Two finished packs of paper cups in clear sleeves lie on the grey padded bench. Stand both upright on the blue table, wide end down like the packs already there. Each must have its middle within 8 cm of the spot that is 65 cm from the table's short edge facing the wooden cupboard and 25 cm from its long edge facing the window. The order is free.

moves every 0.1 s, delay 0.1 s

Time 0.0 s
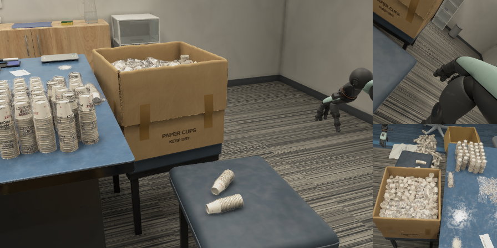C523 R636639583500600500470500595096t515488623i526605624m505606625r484606622l460602603e670616486

hold
B501503500
B504511500
B508522500
B512532501
B515541501
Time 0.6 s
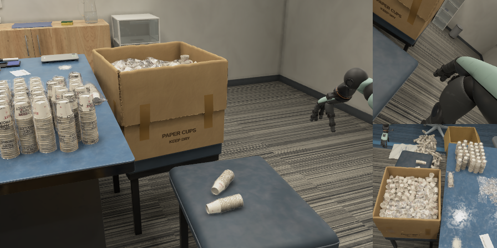C523 R629639583500600500470500595096t515488623i526605624m505606625r484606622l460602603e665616487

B517549501
B519555500
B521558501
B522560501
B521560501
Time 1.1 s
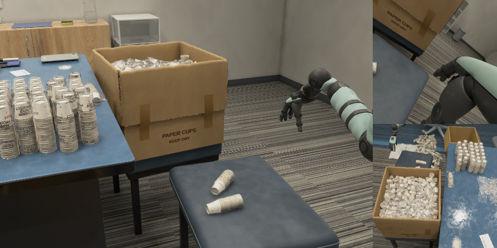C523 R598639585500600500470500595096t515488623i526605624m505606625r484606622l460602603e635616488

B520557501
B519553501
B517547500
B514539500
B511530500
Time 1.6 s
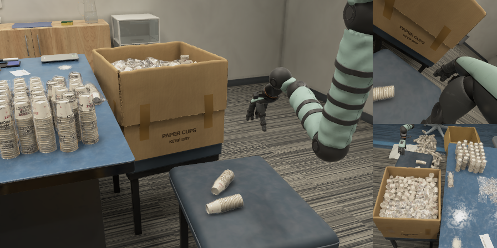C523 R565639586500600500470500595096t515488623i526605624m505606625r484606622l460602603e602616489

B507520501
B503509500
hold
hold
hold
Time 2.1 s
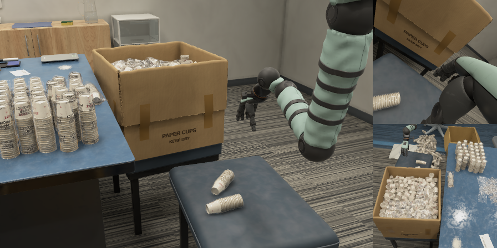C523 R558639586500600500470500595096t515488623i526605624m505606625r484606622l460602603e592616489

hold
hold
hold
R498504498500499500500
R496509496501497500500
R494513493502496499500
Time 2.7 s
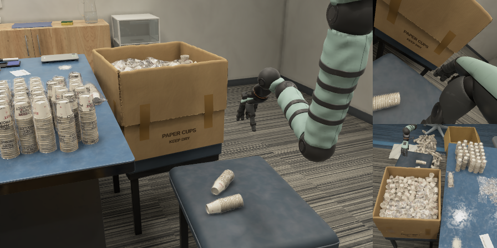C523 R558639586500600500469500595096t515488623i526605624m505606625r484606622l460602603e592616489

R493515491504495499500
R492517490505495499500
R492518490506496498500
R490519489507496497500
R490520487507496495500
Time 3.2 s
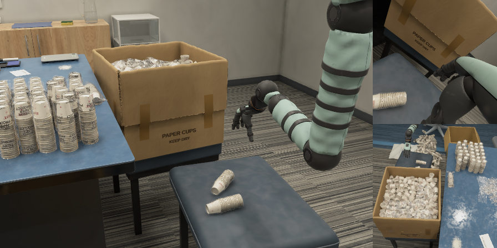C523 R554648581502600507461494592096t515488623i526605624m505606625r484606622l460602603e593618478

R490521486507497494500
R489522485507498493500
R488523483506499492500
R487524482505499491500
R485525481505499490500
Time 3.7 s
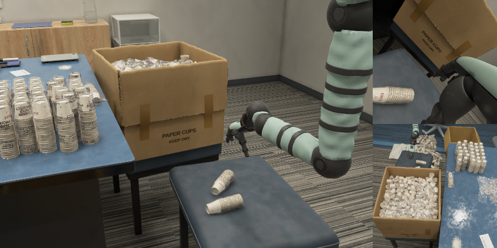C523 R548660574513597520455488588096t515488623i526605624m505606625r484606622l460602603e596618470

R484525479505499489500
R481526476504499488500
R479526473503500487500
R476524470503500486500
R475522467502501486500
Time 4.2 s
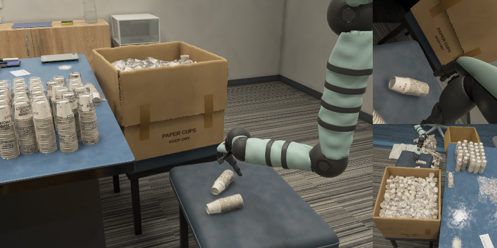C523 R540674561533590529451490587096t515488623i526605624m505606625r484606622l460602603e593618472

R478519467502502488500
R481515471502502490500
R488513480501502492500
R494510489501502495500
R498506496
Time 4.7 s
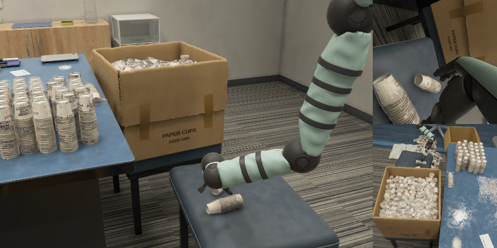C523 R530683545552579532452496587096t515488623i526605624m505606625r484606622l460602603e576616475

hold
hold
hold
R503508499500501500500t500502501i500499501m500498500r500498500l500499501
R506518499500502500500t500505501i500495501m500495500r500495500l501496502
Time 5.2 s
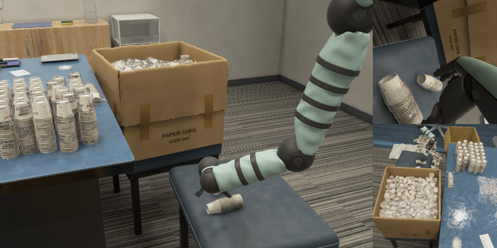C523 R529685544554578532452496588096t515488623i526605624m505606625r484606622l460602603e574615475

R507525499500503500500t500508501i499492501m500492500r501492500l501494503
R507529500t500510501i499491500m500490500r501490500l502493503
R506528501500501500500t500510500i499494499m500489500r501489500l501494503
R506524501t500505500m500495500r500495500l501494502
R503517501t500504500i500501499m500495500r500495500l501495502
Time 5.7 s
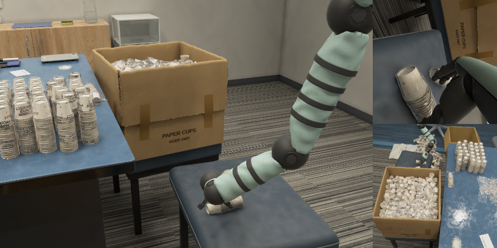C523 R533698544555578530456496590079t515500625i525592627m505595625r485594622l462594607e569614476

R502511501t500502500i500498499r500498500l500498501
R501506501t500504500i500500499m500499500l500499501
Rt500510500i500496500m500498500
Rt499500500i500498500m500499500
Rt500498500i500499500
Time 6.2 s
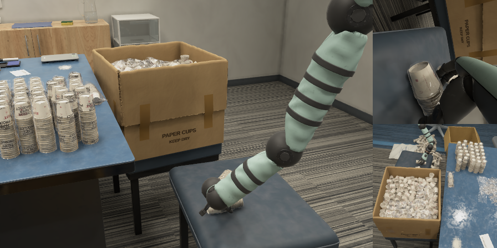C523 R534704545555578530456496590069t515506624i525591625m505590625r485590622l463590609e566613477

Rt499500500i500498500m500499500r500498500l501497501
Rt500504500i500495500m500495500r500495500l501494500
Rt500504500i499494500l501494500
Rt500504500i499494500m500495500r500495500
Rt500504500i499494500m500495500r500495500l501496500
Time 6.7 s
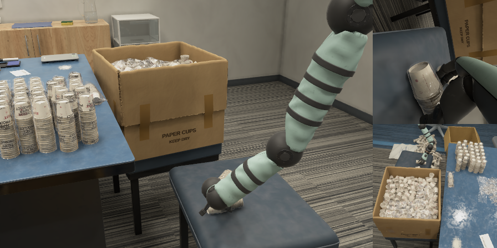C523 R534704545555578530456496590061t515509625i524585625m505586625r486586622l464583609e566613477

Ri499495500m500495500r500495500l501494500
Rt500504500i500495500m500495500r500495500
Rt500504500i500495500m500495500r500495500l501495500
Rt500504500i500495500m500495500r500495500l501495500
Rt500499500i500501500m500495500r500495500l501495500
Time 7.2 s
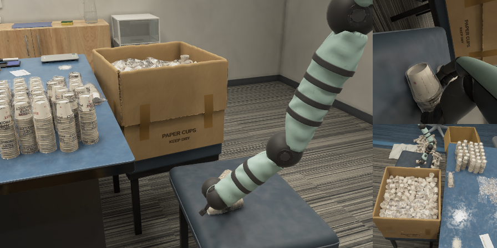C523 R534704545555578530456496590049t515514625i523577625m505579625r486579622l466577609e566613477

Ri500501500m500495500r500495500l501495500
Rm500498500r500495500l501495500
Rt501509499i500495500r500496500l500499500
Rt501518498i499491499m500498499
Rt501523496i499489498m500496498
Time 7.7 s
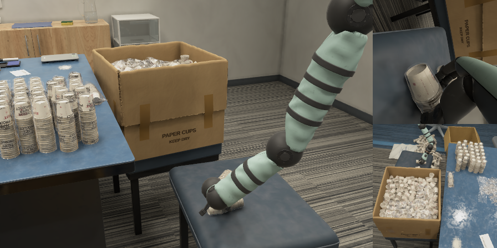C523 R534704545555578530456496590047t515513625i523577625m505574626r487571622l467570609e566613477

Rt501520496m500494498
Rt502520496i499487498m500491498r500498500l500498500
hold
hold
R497493500
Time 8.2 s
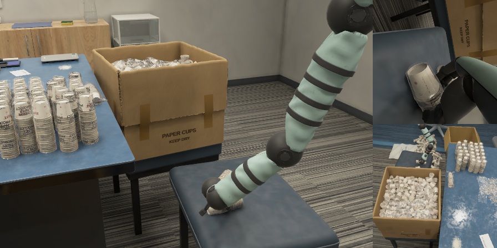C523 R534704544555578530456496590043t514517624i523576626m505575625r487569622l467569609e566613477

R493485501
R488477502501499500500
R484470503502497501500
R477464506503496504500
R473460510504496506500
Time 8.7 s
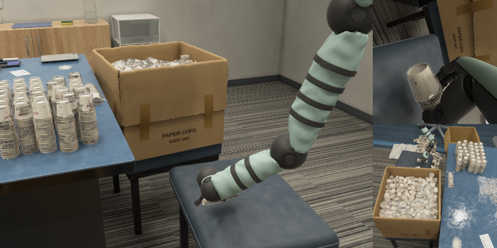C523 R528692546553578533453494588043t514517624i523575626m505575625r487569622l467569609e569614476

R471459515506497509500
R471460518508499512500
R473461520509500513500
R472462521508501515500
R473465522508502516500
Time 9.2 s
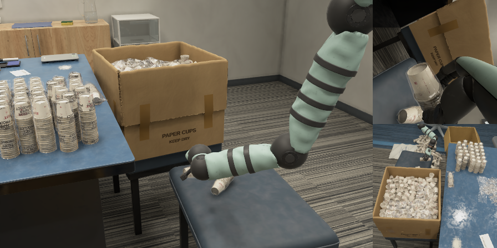C523 R511670555534582545454473585043t514517624i523575626m505575625r487569622l467569609e569614476

R475467522508503517500
R476468522506503518500t503520496
R477469522505503517500
R477470522504504517500
R477471522503504518500
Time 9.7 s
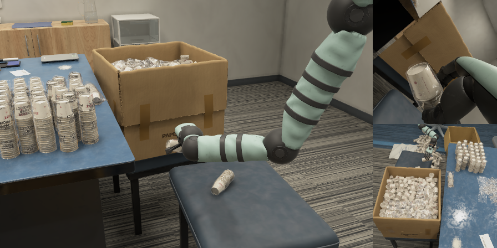C523 R496651568510584553472451583043t515517624i523575626m505575625r487569622l467569609e564612480

R477471523502503518500
R478471524501503518500
R478470524500503519500
R478470525498503518500
R478469526496503518500
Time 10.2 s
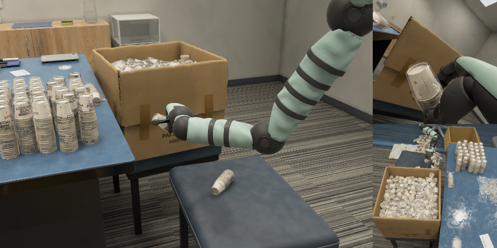C523 R483635581484582554497445583043t515517624i523575626m505575625r487569622l467569609e556608486

R477468526495502518500
R477466525493501517500
R478465525492501516500
R477463525491500515500
R477461524489500515500
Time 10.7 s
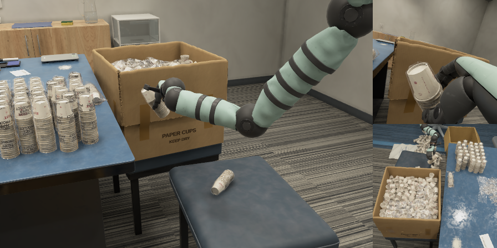C523 R469616595459580544516458589043t515517624i523575626m505575625r487569622l467569609e547600497

R478460524489499515500
R478460523490499515500
R480462521490500515500
R481465518491500514500
R485472515494501512500
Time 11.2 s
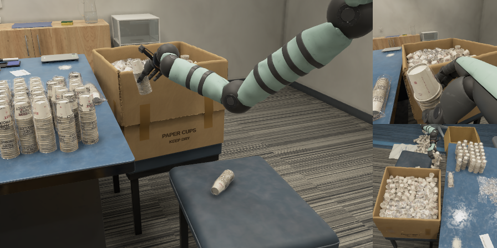C523 R455594607437572529524483596043t515517624i523575626m505575625r487569622l467569609e538587510

R490481512496501510500
R495491506
R499497502
R500500499500500501500
R500500500
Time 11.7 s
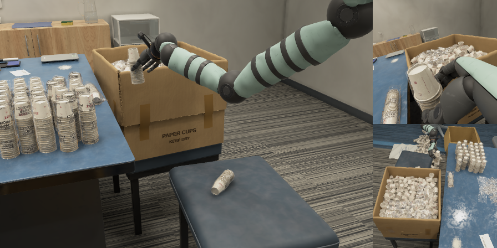C523 R451587611429566525526491596043t515517624i523575626m505575625r487569622l467569609e536581516

hold
R500499500
R500495500e499495500
R500488500e499487500
R500480500e499480500
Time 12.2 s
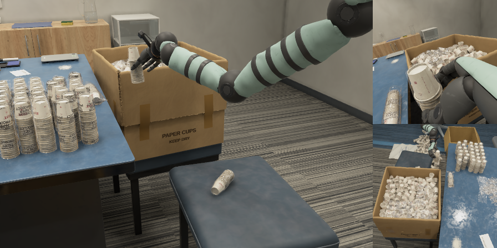C523 R451585611429565526527491596043t515517624i523575626m505575625r487569622l467569609e536580516

R500475500e499477500
R500474500e498476500
R500476500e498477500
R500480500e499479500
R500486500e501482499
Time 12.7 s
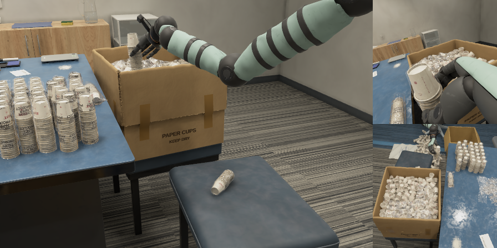C523 R451572611429565526527491596043t515517624i523575626m505575625r487569622l467569609e535568516

Re501490499
hold
hold
hold
hold
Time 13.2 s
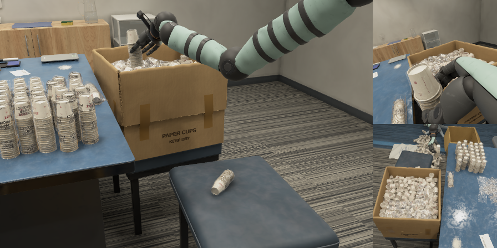C523 R451570611429565526526491596043t515517624i523575626m505575625r487569622l467569609e536564516

hold
B502499501
B506497503
B511495506
B516494508
B521492510
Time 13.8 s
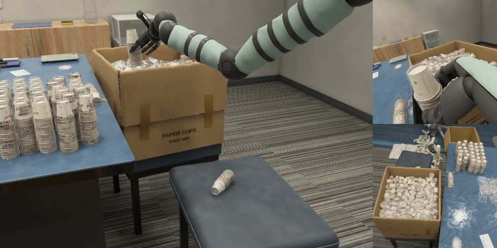C523 R450570612428565525526491596043t515517624i523575626m505575625r487569622l467569609e536564518

B525490512
B529489514
B534487516
B538486518
B541485520
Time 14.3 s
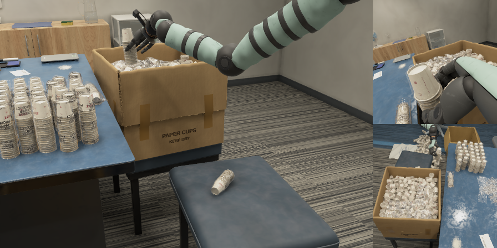C523 R444570620427565521521491597043t515517624i523575626m505575625r487569622l467569609e534564531

B544483522
B548482524
B552481525
B555480527
B557479528
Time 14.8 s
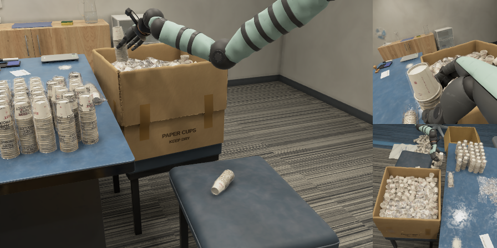C523 R432570634426565515512491599043t515517624i523575626m505575625r487569622l467569609e530564553

B559478529
B561477530
B564477531
B566476532
B567476533
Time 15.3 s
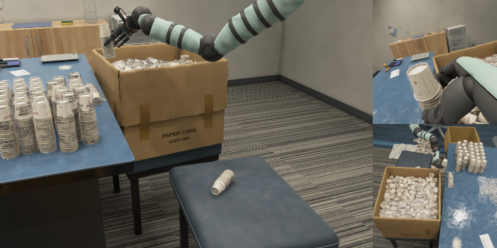C523 R415570650425565506501491600043t515517624i523575626m505575625r487569622l467569609e521564580

B567476533
B568475533
B568475533
B568475533
B568476533
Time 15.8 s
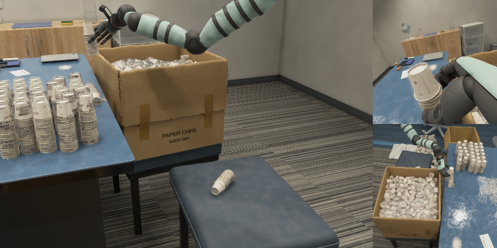C523 R394570666424565497488491599043t515517624i523575626m505575625r487569622l467569609e508564610

B568476533
B567476533
B565476532
B563477531
B561477530
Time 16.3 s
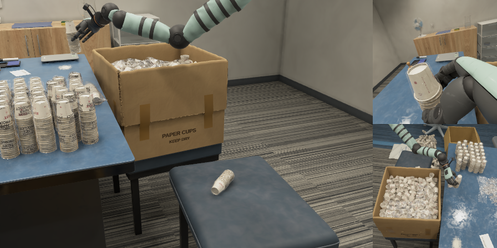C523 R371570678425565487475491597043t515517624i523575626m505575625r487569622l467569609e491564638

B560478529
B557479528
B554480526
B551481525
B548482523
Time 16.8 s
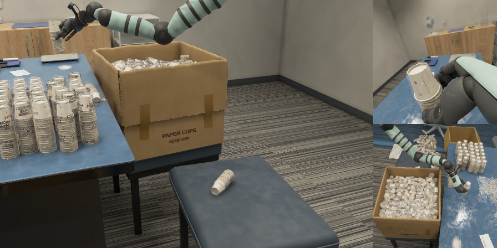C523 R350570687427565479465491593043t515517624i523575626m505575625r487569622l467569609e474564660

B545483522
B541485520
B537486518
B533487516
B528489514
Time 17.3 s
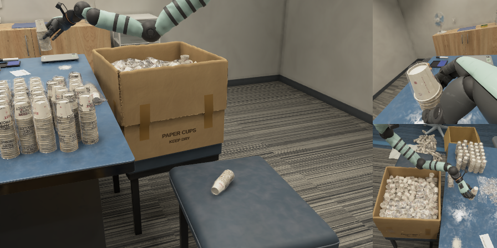C523 R333570692429565473457491590043t515517624i523575626m505575625r487569622l467569609e459564675

B524491512
B520492510
B516494508
B511496506
B506498503
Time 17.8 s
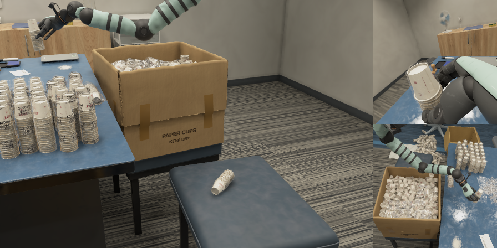C523 R325570694431565470453491588043t515517624i523575626m505575625r487569622l467569609e451564683

hold
hold
hold
hold
R494509502499496501500
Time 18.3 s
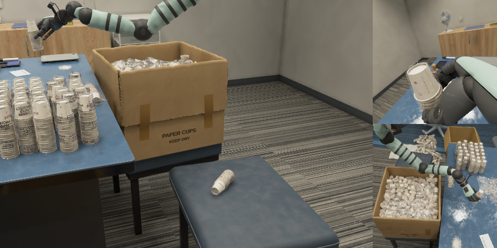C523 R324570694431565469453491588043t515517624i523575626m505575625r487569622l467569609e450564684

R489521503499493502500
R489533505499492503500
R489540503498491503500
R492547502498493502500
R496550502
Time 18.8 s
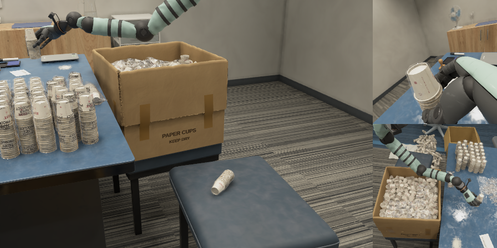C523 R319583694433562460443491582043t515517624i523575626m505575625r487569622l467569609e452566690

R500548500
R501543499t502519497i499487497
R500535500
R500526500
R500517500
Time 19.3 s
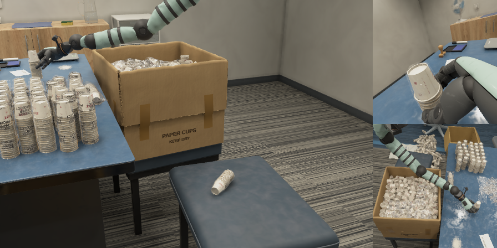C523 R318607695433561458441491580043t515516624i523575625m505574625r487569622l467569609e450564692

R500511500
R500508500
R500506500
R501506500
hold
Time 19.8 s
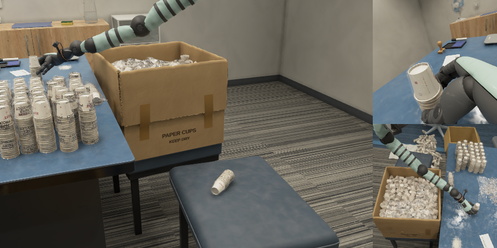C523 R317612695433561458441491580043t515516625i523575625m505574625r487569622l467569609e448561692

Rt500521496i499489498m500494498
hold
Rt499516498i500491499m500495499
Rt500505500i500497500m500498500
R501505499t500499500i500500499m500500501
R501505499i500500499m500501500r500501500l500501500
Rt500499500i500501500r500502500l500502500
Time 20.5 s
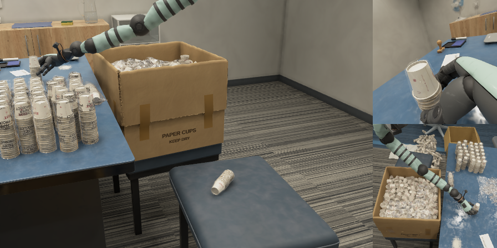C523 R317614695433561458441491580046t516514625i523576625m505575626r487569622l467569609e447560692

Rm500501500
R501500501t500498500i500503501m500503500r500504500l499504500
R504496503t500494500i501506500m500507500r499508500l498508500
R508491505t499492500i501509500m500510500r499513500l497514500
R513485508t499491500i501510500m500512500r499515500l497515500
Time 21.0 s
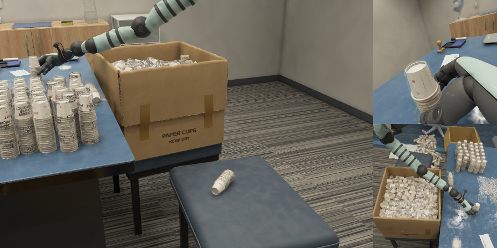C523 R319613696433561458441491580055t516510625i524581625m505580626r487576622l466576609e449562693

R515477509t499491500i501511500m500512500r499515500l497513499
R511467507t500490500i501511500m500511500r499514500l498510497
R506459504t500490500i501511500m500511500r499512500l498509496
R499453500t500490499i501509500m500511500r499511500
R497453498t500491498i501507499m500510499r499510500
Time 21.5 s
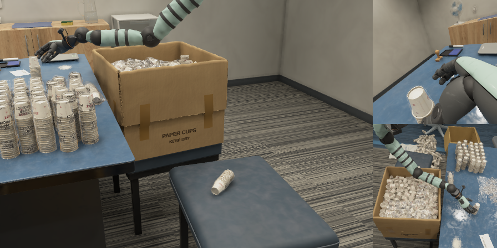C523 R324595699433561458441491580089t515495625i525599626m505598626r485598622l462593608e458573694

R495454497i501505499l499507497
R495458497
R496465498m500501500l499507497
R497473499
R499485499
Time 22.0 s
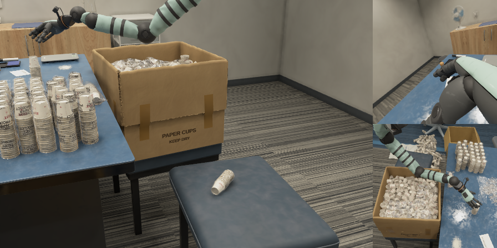C523 R322573698433561458441491580096t515488623i526605625m505606625r484606622l461601604e454568693

hold
hold
hold
hold
B497501498
B492503496
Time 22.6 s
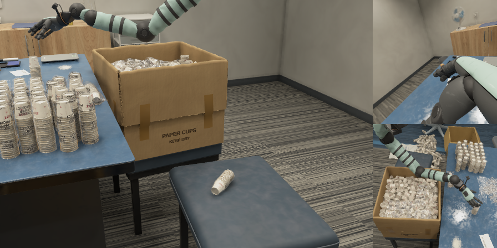C523 R322570697433561458441491580096t515488623i526605625m505606625r484606622l460602603e453567693

B487506493
B482509490
B477511487
B472512485
B467514482
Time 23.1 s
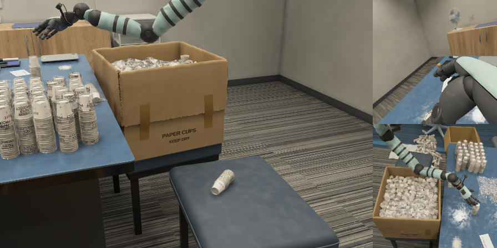C523 R328570696432561460444491582096t515488623i526605625m505606625r484606622l460602603e458567688

B463517479
B459519477
B455521475
B451523473
B448525471
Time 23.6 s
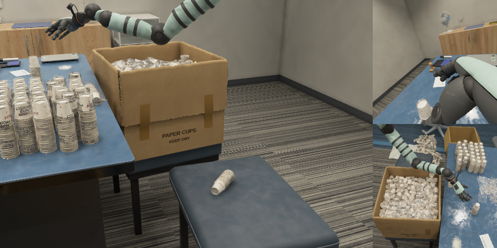C523 R344570694429561466452491587096t515488623i526605625m505606625r484606622l460602603e472567675

B445526469
B443527468
B440528467
B438529465
B437530464
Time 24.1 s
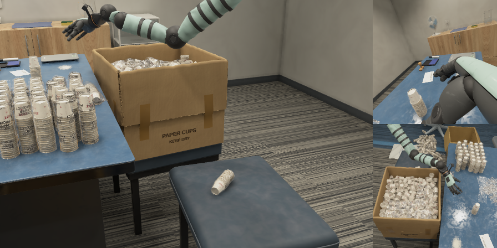C523 R365570687425561475463491592096t515488623i526605625m505606625r484606622l460602603e489567653

B436530464
B436530464
B435531464
B435531464
B436531464
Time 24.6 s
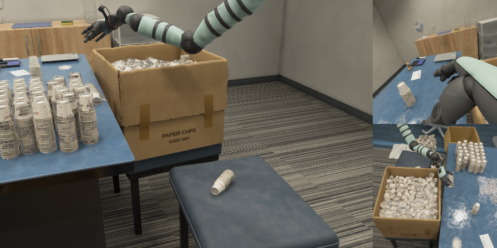C523 R388570676422561486476491597096t515488623i526605625m505606625r484606622l460602603e506567625

B437530464
B439529465
B440528467
B443527468
B445526469
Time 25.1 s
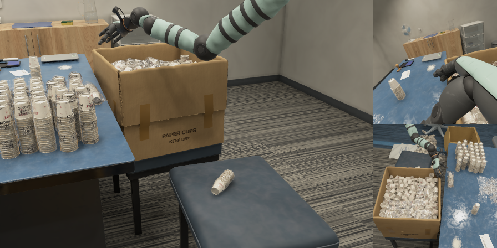C523 R409570663421561497489491599096t515488623i526605625m505606625r484606622l460602603e519567596

B448524471
B451523473
B455521475
B459519477
B463517479
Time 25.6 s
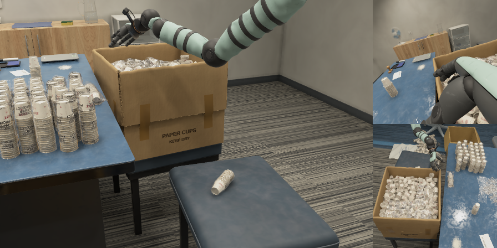C523 R423570650421561505500491600096t515488623i526605625m505606625r484606622l460602603e526567572

B467515481
B472513484
B477510487
B482508490
B487506493
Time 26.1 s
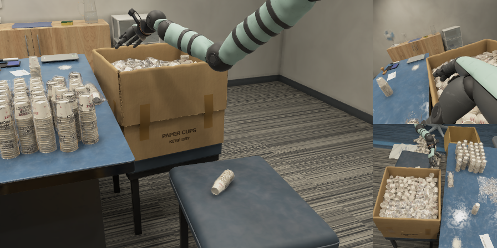C523 R432570643422561510506491599096t515488623i526605625m505606625r484606622l460602603e529567556

B492503496
hold
hold
hold
hold
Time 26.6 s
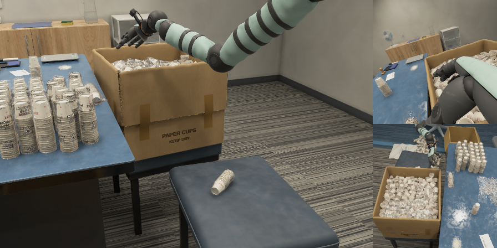C523 R433570641422561511507491599096t515488623i526605625m505606625r484606622l460602603e529567553

hold
hold
R506505495503499497500
R513510488506498494500
R520516482509497492500
R523519480511496490500
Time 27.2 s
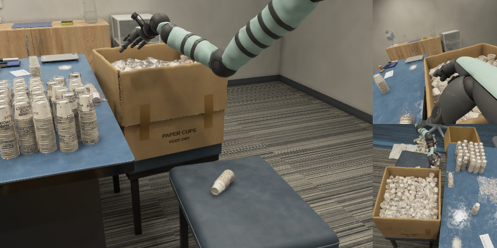C523 R437573638425565514505484599096t515488623i526605625m505606625r484606622l460602603e531570550

R526523478512495489500
R528524477513495489500
R530526476513496489500
R530527476513496489500
R530528477513496489500
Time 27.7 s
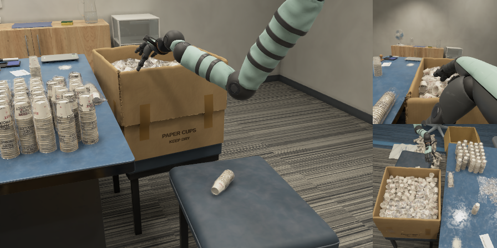C523 R453587626439575525491461592096t515488623i526605625m505606625r484606622l460602603e544586537

R531530478513496488500
R530532478513496488500
R530533478512496488500
R530534479511497487500
R529536479510497486500
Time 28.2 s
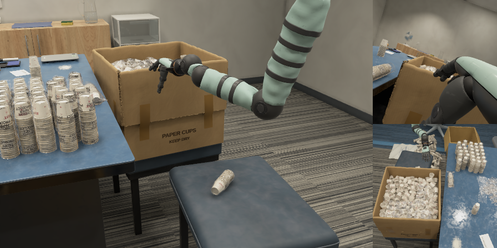C523 R471604614454579540473444578096t515488623i526605625m505606625r484606622l460602603e562597521

R528537479509496485500
R529537480508496485500
R528537481507496485500
R527538481506496485500
R527539481506496485500
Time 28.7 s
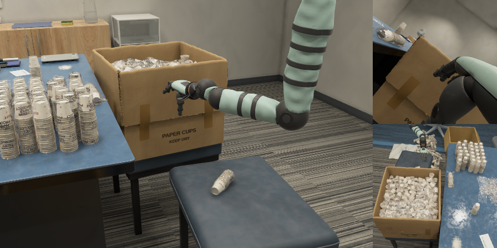C523 R488625603474582551451443566096t515488623i526605625m505606625r484606622l460602603e578600509

R528539481505495484500
R529539482504495484500
R528538482504495484500
R528538482503495484500
R529538483502496484500
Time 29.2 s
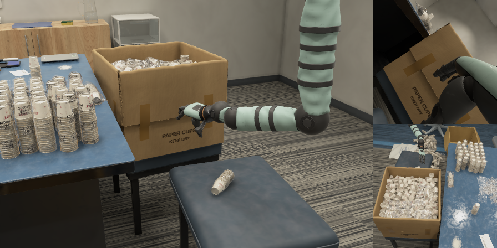C523 R505647593494581558429456555096t515488623i526605625m505606625r484606622l460602603e590600501

R530538483502496484500
R530538483501495484500
R530537483501494484500
R530537483500495484500
R529535485500495485500
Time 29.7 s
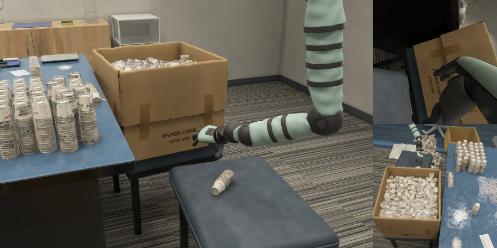C523 R522668584513578561414478546096t515488623i526605625m505606625r484606622l460602603e598599496

R526532488500496487500
R520528491500497490500
R513522495500498493500
R507512498499499496500
R502504500
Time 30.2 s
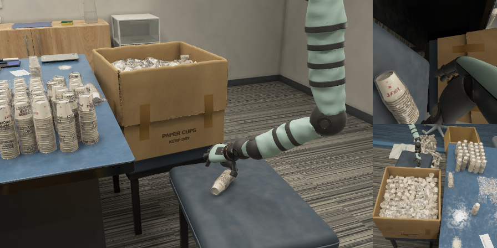C523 R534683579525574562409496541096t515488623i526605625m505606625r484606622l460602603e600598495

hold
hold
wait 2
R501508500t500503501i500496501m500496500r500497500l501498501
R503518501500499500500t500507501i499493501m500492500r501493500l501495503
R503525503t500510501i499491500m500490500r501490500l502493504
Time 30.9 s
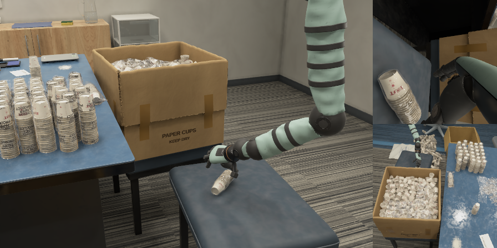C523 R535685579525575562409497541096t515488623i526604625m505605625r484606622l460602603e599599496

R504529503t500511501i499493499m500489500r501490499l501493503
R503528504t500505500m500495500r501490500l501494503
R502524504t500505500i500500499m500495500r500496500l500498501
R501517503t500504500i500498500m500496500r500497500l500498501
R501511502m500498500l501497501
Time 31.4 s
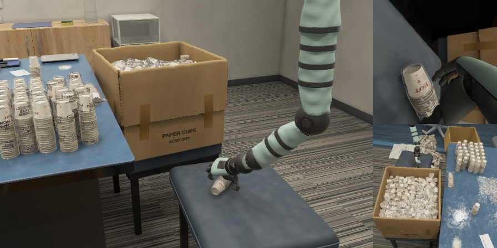C523 R536699581524574562408496540077t515500624i525592626m505593625r485591622l462593608e590600501

Rt500510500i500494500m500497500
R501501500t500501500i500499500m500499500l500499500
R500500500t500506500i500497500m500497500l500499500
Rt500496500i500502500m500501500l500499501
Ri500501500m500501500l501498501
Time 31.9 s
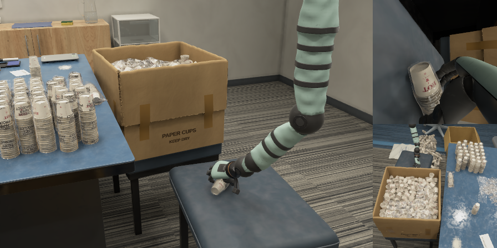C523 R537702581524575562408497540065t515508625i524588626m505588625r485590622l463590608e587600503

hold
Rt500504500i500496500m500496500r500496500l501494500
Rt500504500m500495500r500495500l501495500
Rt500504500m500495500r500495500l501496500
Rt500504500i500496500m500495500r500495500l501496500
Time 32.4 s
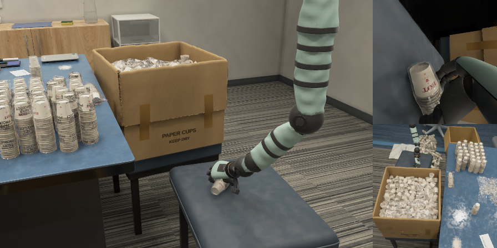C523 R536702581524575562408497540063t515508625i524586626m505586625r486586622l464583609e587600503

Ri500496500m500495500r500495500l501495500
Rt500504500i500496500m500495500r500495500
Rt500504500i500495500m500495500r500495500l501496500
Rt500504500i500495500m500495500r500495500l501495500
Rt500504500i500495500m500495500r500495500l501495500
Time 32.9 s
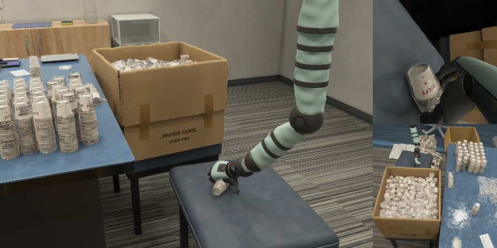C523 R536702581524575562408497540051t515513625i523580626m505578625r486579622l466577609e587600503

Rt500504500i500495500m500495500r500495500l501495500
Rt499500500i500499500m500495500r500495500l501495500
Rt500501500i500499500m500501500r500495500l500498500
Rt500510498i500496499m500499499
Rt501518497i499491498m500498499
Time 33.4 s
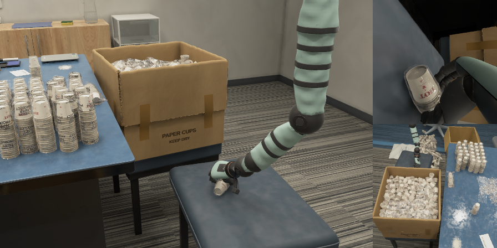C523 R536702581524575562408497540047t515514625i523576626m505575625r487571622l467571609e587600503

Rt502521496i499489498m500495499
Ri499488498m500494499
Rt502519497i499487498m500492499r500498500l500498500
hold
Ri499487498
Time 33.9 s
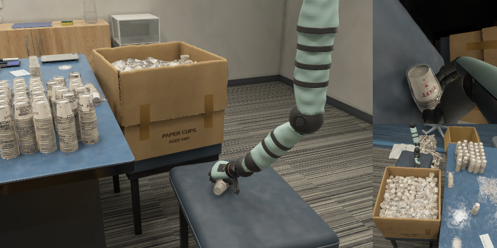C523 R536702581524575562408497540042t515518624i523576625m505574625r487569622l467570609e587600503

Rt503519496m500493498
hold
R500498500
R499493500501499500500
R497485500
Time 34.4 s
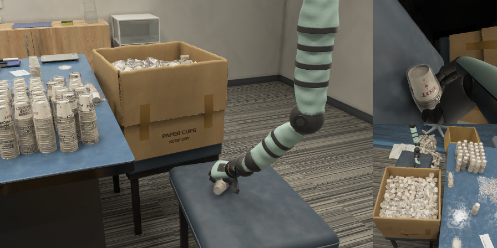C523 R536701582524574562408496540042t515518624i523576625m505574625r487568622l467569609e587600502

R495477501500501501500
R489467504501502503500
R483458508501502506500
R478454511500503508500
R476454513500504510500
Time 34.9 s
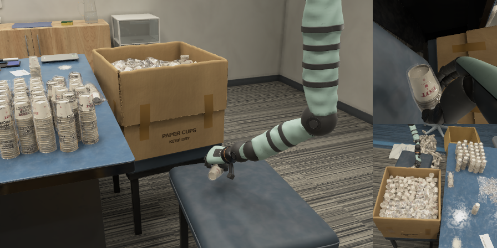C523 R530684584521575563410490542042t515518624i523576625m505574625r487568622l467569609e594599497

R473456515500505512500
R472457515499505513500
R471458516499505513500
R471458516499505514500
R470458516499504515500
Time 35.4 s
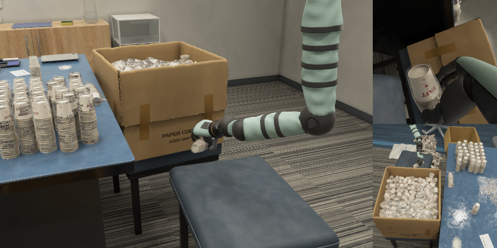C523 R514659592508580560419471550042t515518624i523576625m505574625r487568622l467569609e593600499

R471459515498504515500
R471459516497505515500
R471459516497505515500
R470459516497505515500
R471459516496505515500
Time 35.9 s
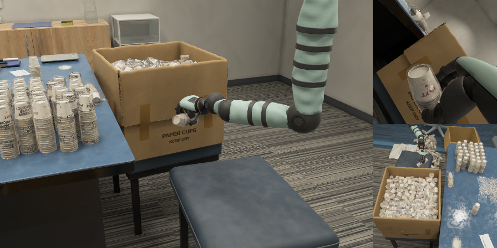C523 R497636600490583555435452559042t515518624i523576625m505574625r487568622l467569609e586600504

R471459516495505516500
R471459516494505516500
R471459516494505515500
R471458516494505515500
R471459516492505515500
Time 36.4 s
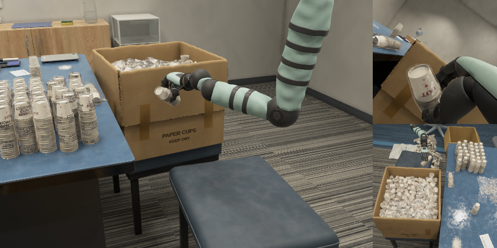C523 R480614609470582548458443571042t515518624i523576625m505574625r487568622l467569609e572599513

R471460516491505515500
R471460517491505514500
R470460517490504514500
R469461517489504514500
R470463518488505513500
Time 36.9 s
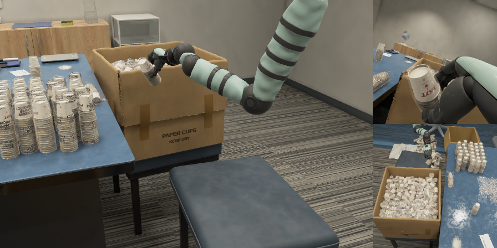C523 R462591617451579537480449584042t515518624i523576625m505574625r487568622l467569609e555594525

R470466519487505512500
R469468521487505511500
R469471523487505511500
R469475524486506511500
R470481526487507510500
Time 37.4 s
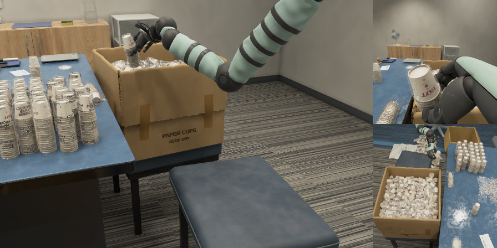C523 R444573628436574522499470595042t515518624i523576625m505574625r487568622l467569609e535580539

R471487527488507510500
R475493524490506509500
R481498519493505507500
R488501512496503505500
R495501505
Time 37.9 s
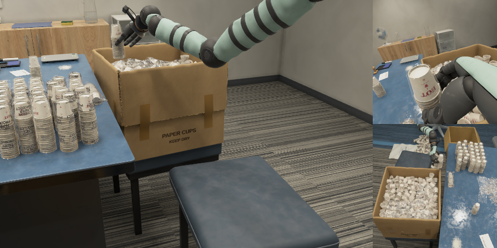C523 R430568641427566516513490599042t515518624i523576625m505574625r487568622l467569609e523563551

R500501501500500501500
hold
hold
B502499501
B506498503
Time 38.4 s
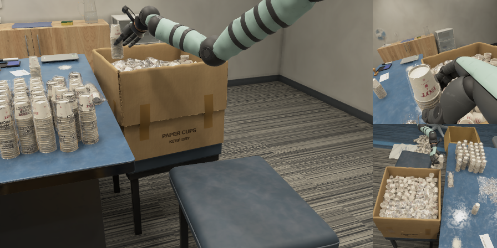C523 R430568641426565516513491599042t515518624i523576625m505574625r487568622l467569609e523561552

R500499500 B512496506
B519494509
B526492512
B532490514
B538489517
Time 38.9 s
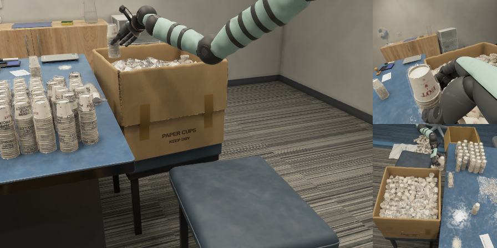C523 R425568646425565514510490599042t515518624i523576625m505574625r487568622l467569609e521562559

R500500501 B543487520
B548486523
B552484524
B555483526
B559483528
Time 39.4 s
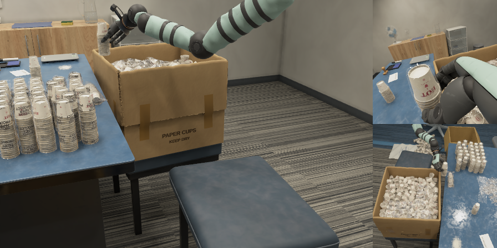C523 R411568660425565508502490600042t515518624i523576625m505574625r487568622l467569609e515562579

B563482529
B565481530
B566480531
Rt503519496m500492497 B567480532
B568481532
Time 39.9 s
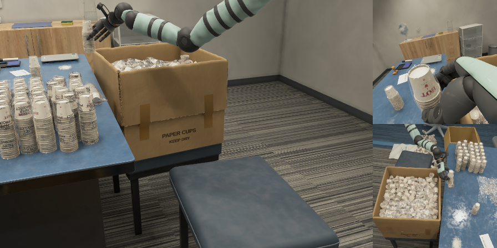C523 R390568676424565499490490599042t515518624i523576625m505574625r487568622l467569609e503562607

B568481531
B567480531
B565481530
B562482529
B560482528
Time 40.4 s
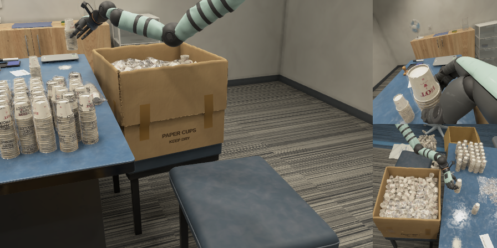C523 R366568690425565490478490597042t516517624i523576625m505573625r487568622l467569609e487562636

B557483527
B553484525
B548485523
B544487521
B539489518
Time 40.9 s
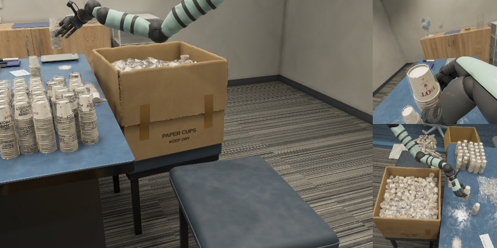C523 R347568698426565482469490595042t516517624i523576625m505573625r487568622l467569609e471562657

B533490515
B526491512
B520493510
Rt501520496m500493498 B514496507
B508498504
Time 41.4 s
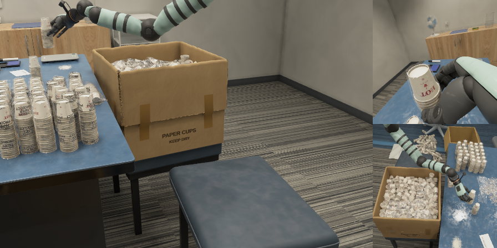C523 R336568702427565479464490593042t516517624i523576625m505573625r487568622l467569609e461561669

hold
hold
hold
hold
R499511500
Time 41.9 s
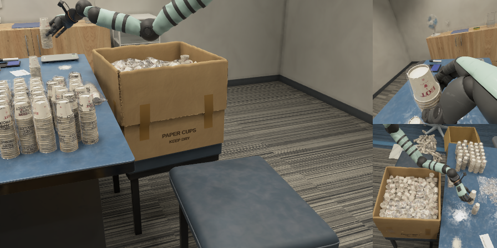C523 R335568702427565478464490593042t515518624i523576625m505573625r487568622l467569609e460562670

R498524499
R499535499
R499541499500499500500
R499547500
R500550500
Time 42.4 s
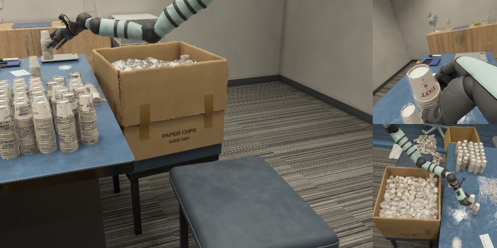C523 R334585702428566478463491592042t515518624i523576625m505573625r487568622l467569609e462564670

R500546500
R500541500
R500533500
R500525500
R500517500
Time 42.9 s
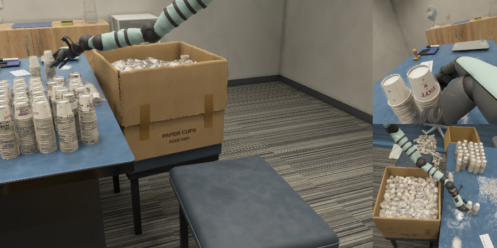C523 R334608702428565478463490592042t515518624i523576625m505573625r487568622l467569609e462564671

R500511500
R500508500
R501507500
R502507499
Rt499519496
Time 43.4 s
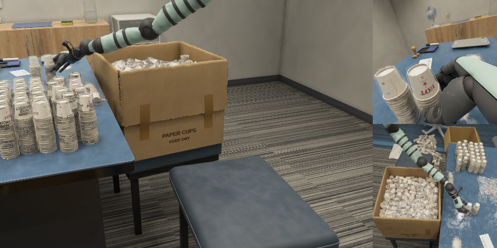C523 R334612702427565478463490592042t517518624i523576626m505573625r487568622l467569609e460561671

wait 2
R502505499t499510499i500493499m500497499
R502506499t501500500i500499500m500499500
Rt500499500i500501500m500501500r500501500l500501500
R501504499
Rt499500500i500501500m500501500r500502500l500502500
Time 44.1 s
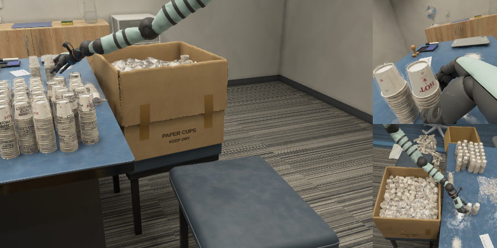C523 R334614702428565478463491592045t517516624i523577626m505574625r487569622l467569609e459561671

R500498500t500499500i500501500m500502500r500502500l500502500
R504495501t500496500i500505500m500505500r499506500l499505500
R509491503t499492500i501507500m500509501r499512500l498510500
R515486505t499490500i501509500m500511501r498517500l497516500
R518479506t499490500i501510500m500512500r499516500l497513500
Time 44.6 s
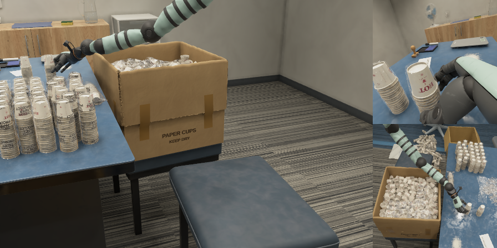C523 R336612703428565478463490592054t517512624i524583626m505579625r487575622l466575610e463565671

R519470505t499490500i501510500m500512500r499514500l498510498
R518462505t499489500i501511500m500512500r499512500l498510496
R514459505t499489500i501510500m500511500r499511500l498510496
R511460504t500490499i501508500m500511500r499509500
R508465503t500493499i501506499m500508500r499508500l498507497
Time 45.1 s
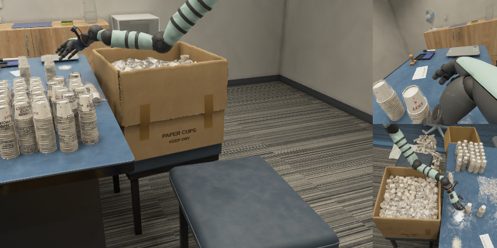C523 R346594706428565478463490592089t515495625i525600626m505598626r485598622l462593607e473576671

R506474502l499505497
R503486501
hold
hold
hold
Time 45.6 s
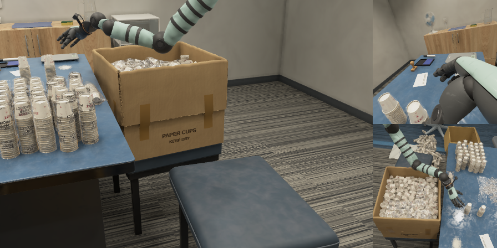C523 R349583706428565478463491592096t515488623i526605624m505606626r484607622l461599605e473576671

hold
hold
hold
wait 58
R499498499500500497500
R498497498501500494500
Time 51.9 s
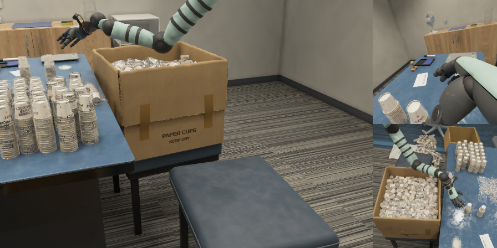C523 R349583706428566478463491592096t515488623i526605624m505606626r484607622l461601604e473576671

R495496496503500491500
R496497495504500489500
R495495494504500489500
R495496495504500489500
R496496495503500490500
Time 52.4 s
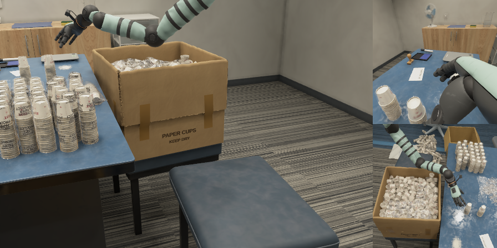C523 R347581704441579482461492592096t515488623i526605624m505606626r484607622l461601604e465568669

R497497496502500492500
hold
hold
hold
hold
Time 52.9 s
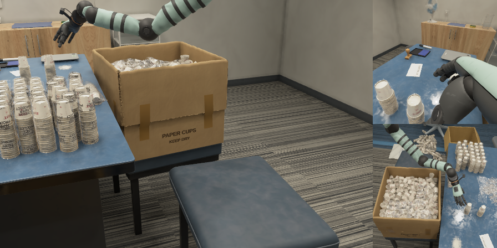C523 R346580703449584484460493592096t515488623i526605624m505606626r484607622l461601604e459561666

hold
hold
B505496504
B513490511
B521484519
B529478525
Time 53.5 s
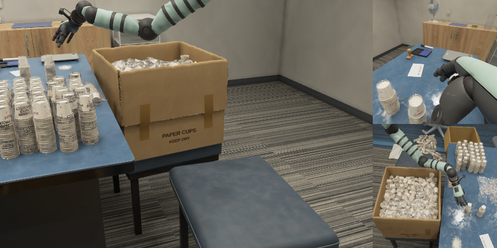C523 R344580703449584483458493591096t515488623i526605624m505606626r484607622l461601604e458561668

B536473531
B542468536
B547465539
B551463542
B553462544
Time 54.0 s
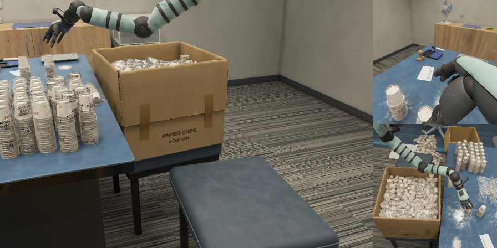C523 R333580704452584476447493584096t515488623i526605624m505606626r484607622l461601604e451561684

B553462545
B552462544
B549464542
B546467539
B541470535
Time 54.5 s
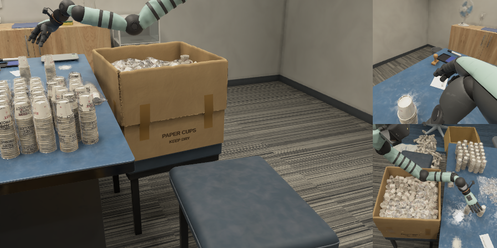C523 R318580704456584468433493574096t515488623i526605624m505606626r484607622l461601604e438561704

B535474530
R501500500 B527479524
B519485517
B511491510
hold
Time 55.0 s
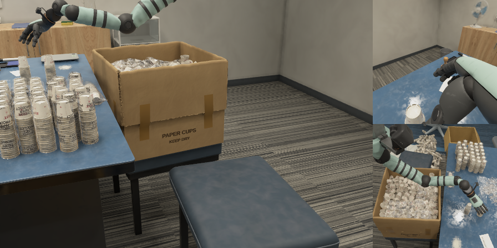C523 R309580702460584464427493567096t515488623i526605624m505606626r484607622l461601604e428561714

hold
B500500500
hold
hold
hold
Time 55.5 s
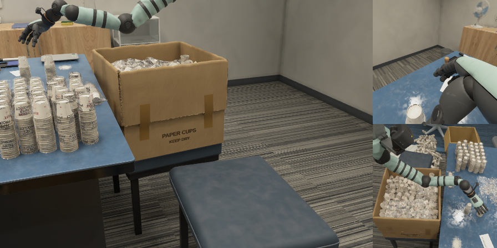C523 R309580702460584464426493567096t515488623i526605624m505606626r484607622l461601604e427561715

hold
hold
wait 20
R498509494t500507501i500495501m500499499r500498500l500498501
R497519488500499500500t500510501i499492501m500495499r500495500l501496502
R496528485t500510501i499489501m500492500r501492500l501493503
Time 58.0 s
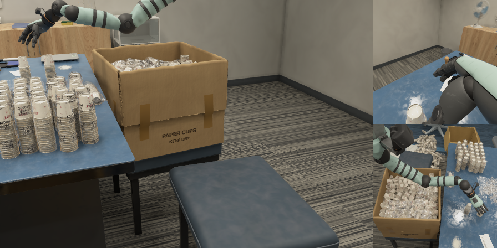C523 R309582701460584464426493567096t515489623i526604625m505606626r484606622l461600604e427561715

R494533486501499500500t500508500i500495500m500490500r501490500
R494532488i500496500m500494501r501490500l501496502
R495527491t500503500i500497500m500495500r500496500
R496520495t500503501i500499500m500499500r500497500
R497513498t500500501i500498500m500497500
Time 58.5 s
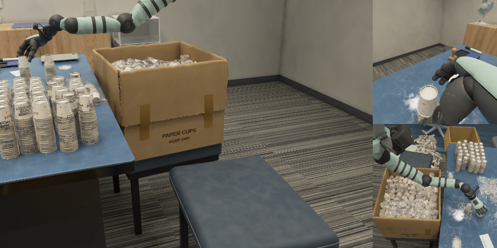C523 R306598694461585464425493566077t515502624i525593626m505595626r485593622l463591609e427560713

R498507499
Rt500499500
Rm500499500
hold
Ri500499500m500499500r500499500l501496501
Rt500503500i500495500m500495500r500496500l502492501
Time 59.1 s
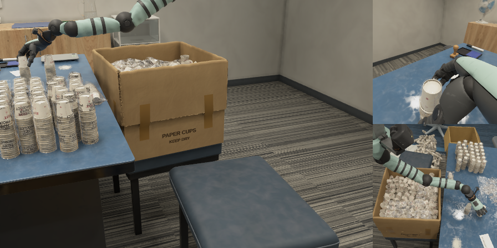C523 R305602693460585464425493566075t515502625i525592625m505592626r485592622l463591608e427559713

Rt500504500
Ri500495500m500495500r500496500l501495500
Rt500504500i500495500m500495500r500496500l501496500
Rt500504500i500495500m500495500r500496500l501496500
Ri500495500m500495500r500495500l501496500
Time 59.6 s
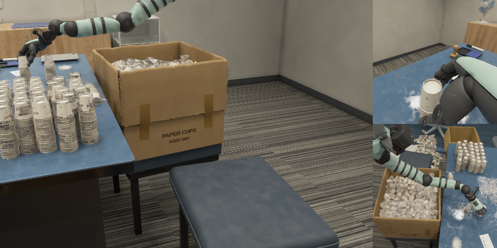C523 R305602693460585464425493566063t515507625i524584625m505585626r486586622l465581610e427559713

Rt500504500i500495500m500495500r500495500l501496500
Rt500504500i500495500m500495500r500495500l501496500
Rt500504500i500495500m500495500r500495500l501496500
Rt500504500i500495500m500495500r500495500l501496500
Rt500504500i500495500m500494500r500495500l501496500
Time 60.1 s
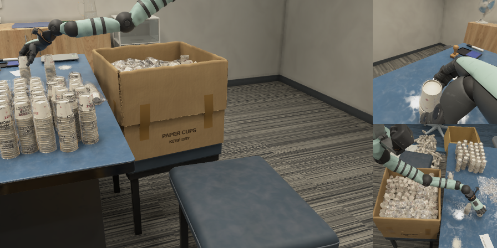C523 R305602693460585464425493566050t515512625i523577625m505577626r486579622l466574609e427559713

Rt500505500i500495500m500494500r500495500l501496500
Rt500505500i499495500m500494500r500494500l501495500
Rt500505500i500495500m500494500r501494500l501495500
Rt500503499i500498499m500499499r501494500
Rt500510499i500497499m500498499r500495500
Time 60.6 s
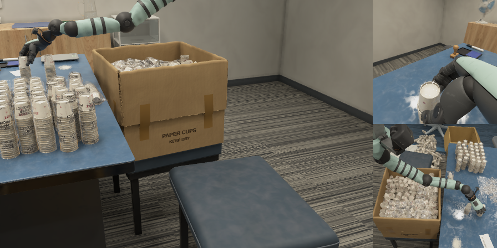C523 R305602693460585464425493566040t515515625i523571626m505571626r487570622l468567610e427559713

Rt501516497i500494498m500497498
Rt501518497i499492498m500495498
Ri499491498m500493498r500498500
Ri499490498l500499500
hold
Rt502516497
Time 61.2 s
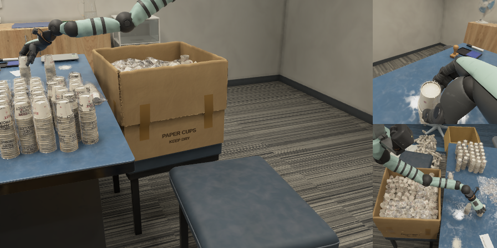C523 R305602693460585464425493566038t515518624i523571625m505571625r488565622l468566610e427559713

R500499500
R500496500
R501492500
R504491498
R509492496
R515494494
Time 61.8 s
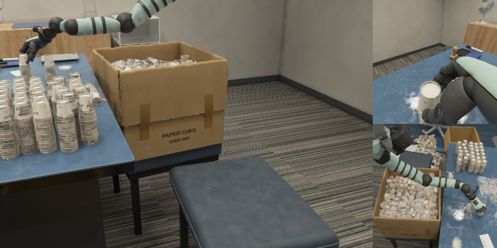C523 R307599693460585464425493566038t515518624i523571625m505571625r488565622l468565610e427560713

R519497492
R520502492
R519505492
R513507495
R507508496
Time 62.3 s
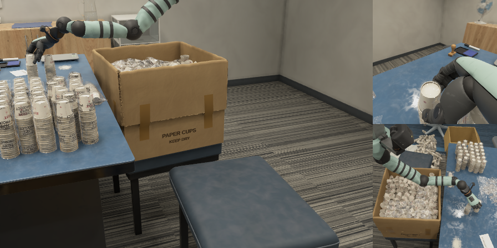C523 R317599689460585464425493566038t515518624i523571625m505571625r488565622l468565610e435568711

R503508498
R501507500
hold
hold
R500501500
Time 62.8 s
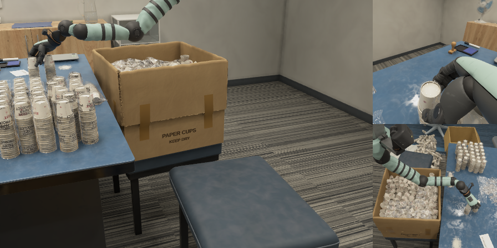C523 R318602688460585464425493566038t515518624i523571625m505571625r488565622l468565610e437570711

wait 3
Rt501508499i500495499m500497499
R500501500t499500500i500499500m500499500
Rt500499500i500501500m500501500r500501500l500501500
hold
Rt500500499i500501500m500501500r500502500l500502500
Rt500499500i500501500m500501500r500502500l500502500
R501495500t500496500i500505500m500506500r499506500l499505500
R502488501t500492500i501510500m500510500r499511500l498511500
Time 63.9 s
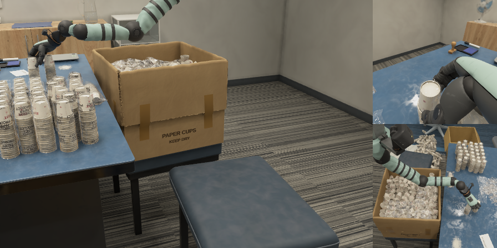C523 R318602688460585464425493566043t515516624i523573625m505573626r487567622l468567610e437570711

R502479502t500491500i501512500m500512500r499512500l497513500
R504472504t500490500i501511500m500511500r499514500l497515500
R508466507t500490500i501510500m500511500r499516500l497512499
R513464511t500490500i501511500m500511500r498517500l498510498
R517465515t500489500i501511500m500511500r499515499l498509497
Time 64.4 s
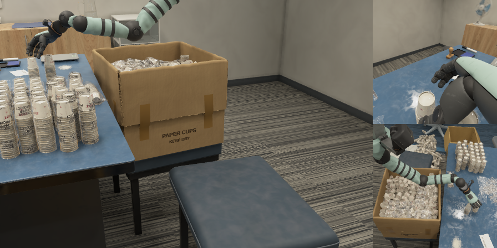C523 R320590690460584464425493566070t515503624i524588625m505589626r486585622l464586610e436569710

R519470517t500489500i501511500m500511500r499512499l498510496
R517476516t500491499m500510500r499509500l498510496
R513482513i501506499r499506500l498507496
R507490507r500504500
hold
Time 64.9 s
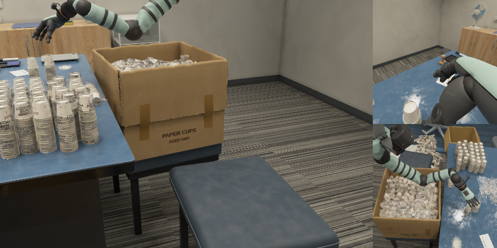C523 R329574699460584464425493566096t515489623i526603625m505605626r484605622l461600604e435568710

hold
hold
R500500500
hold
hold
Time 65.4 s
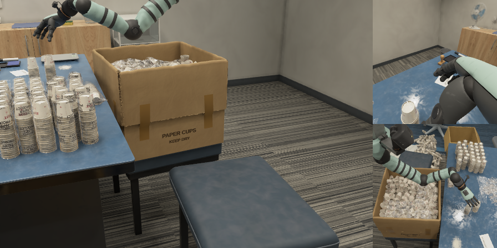C523 R330574699460585464425493566096t515488623i526606624m505606626r484606622l461599605e435567710

hold
hold
hold
hold
hold
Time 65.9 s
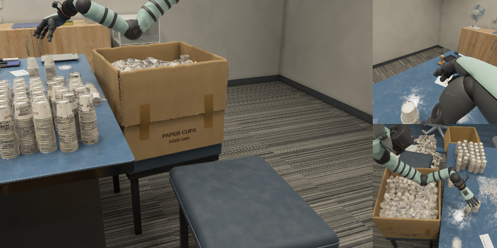C523 R330574699460585464425493566096t515488623i526606624m505606626r484606622l461599605e435567709

done
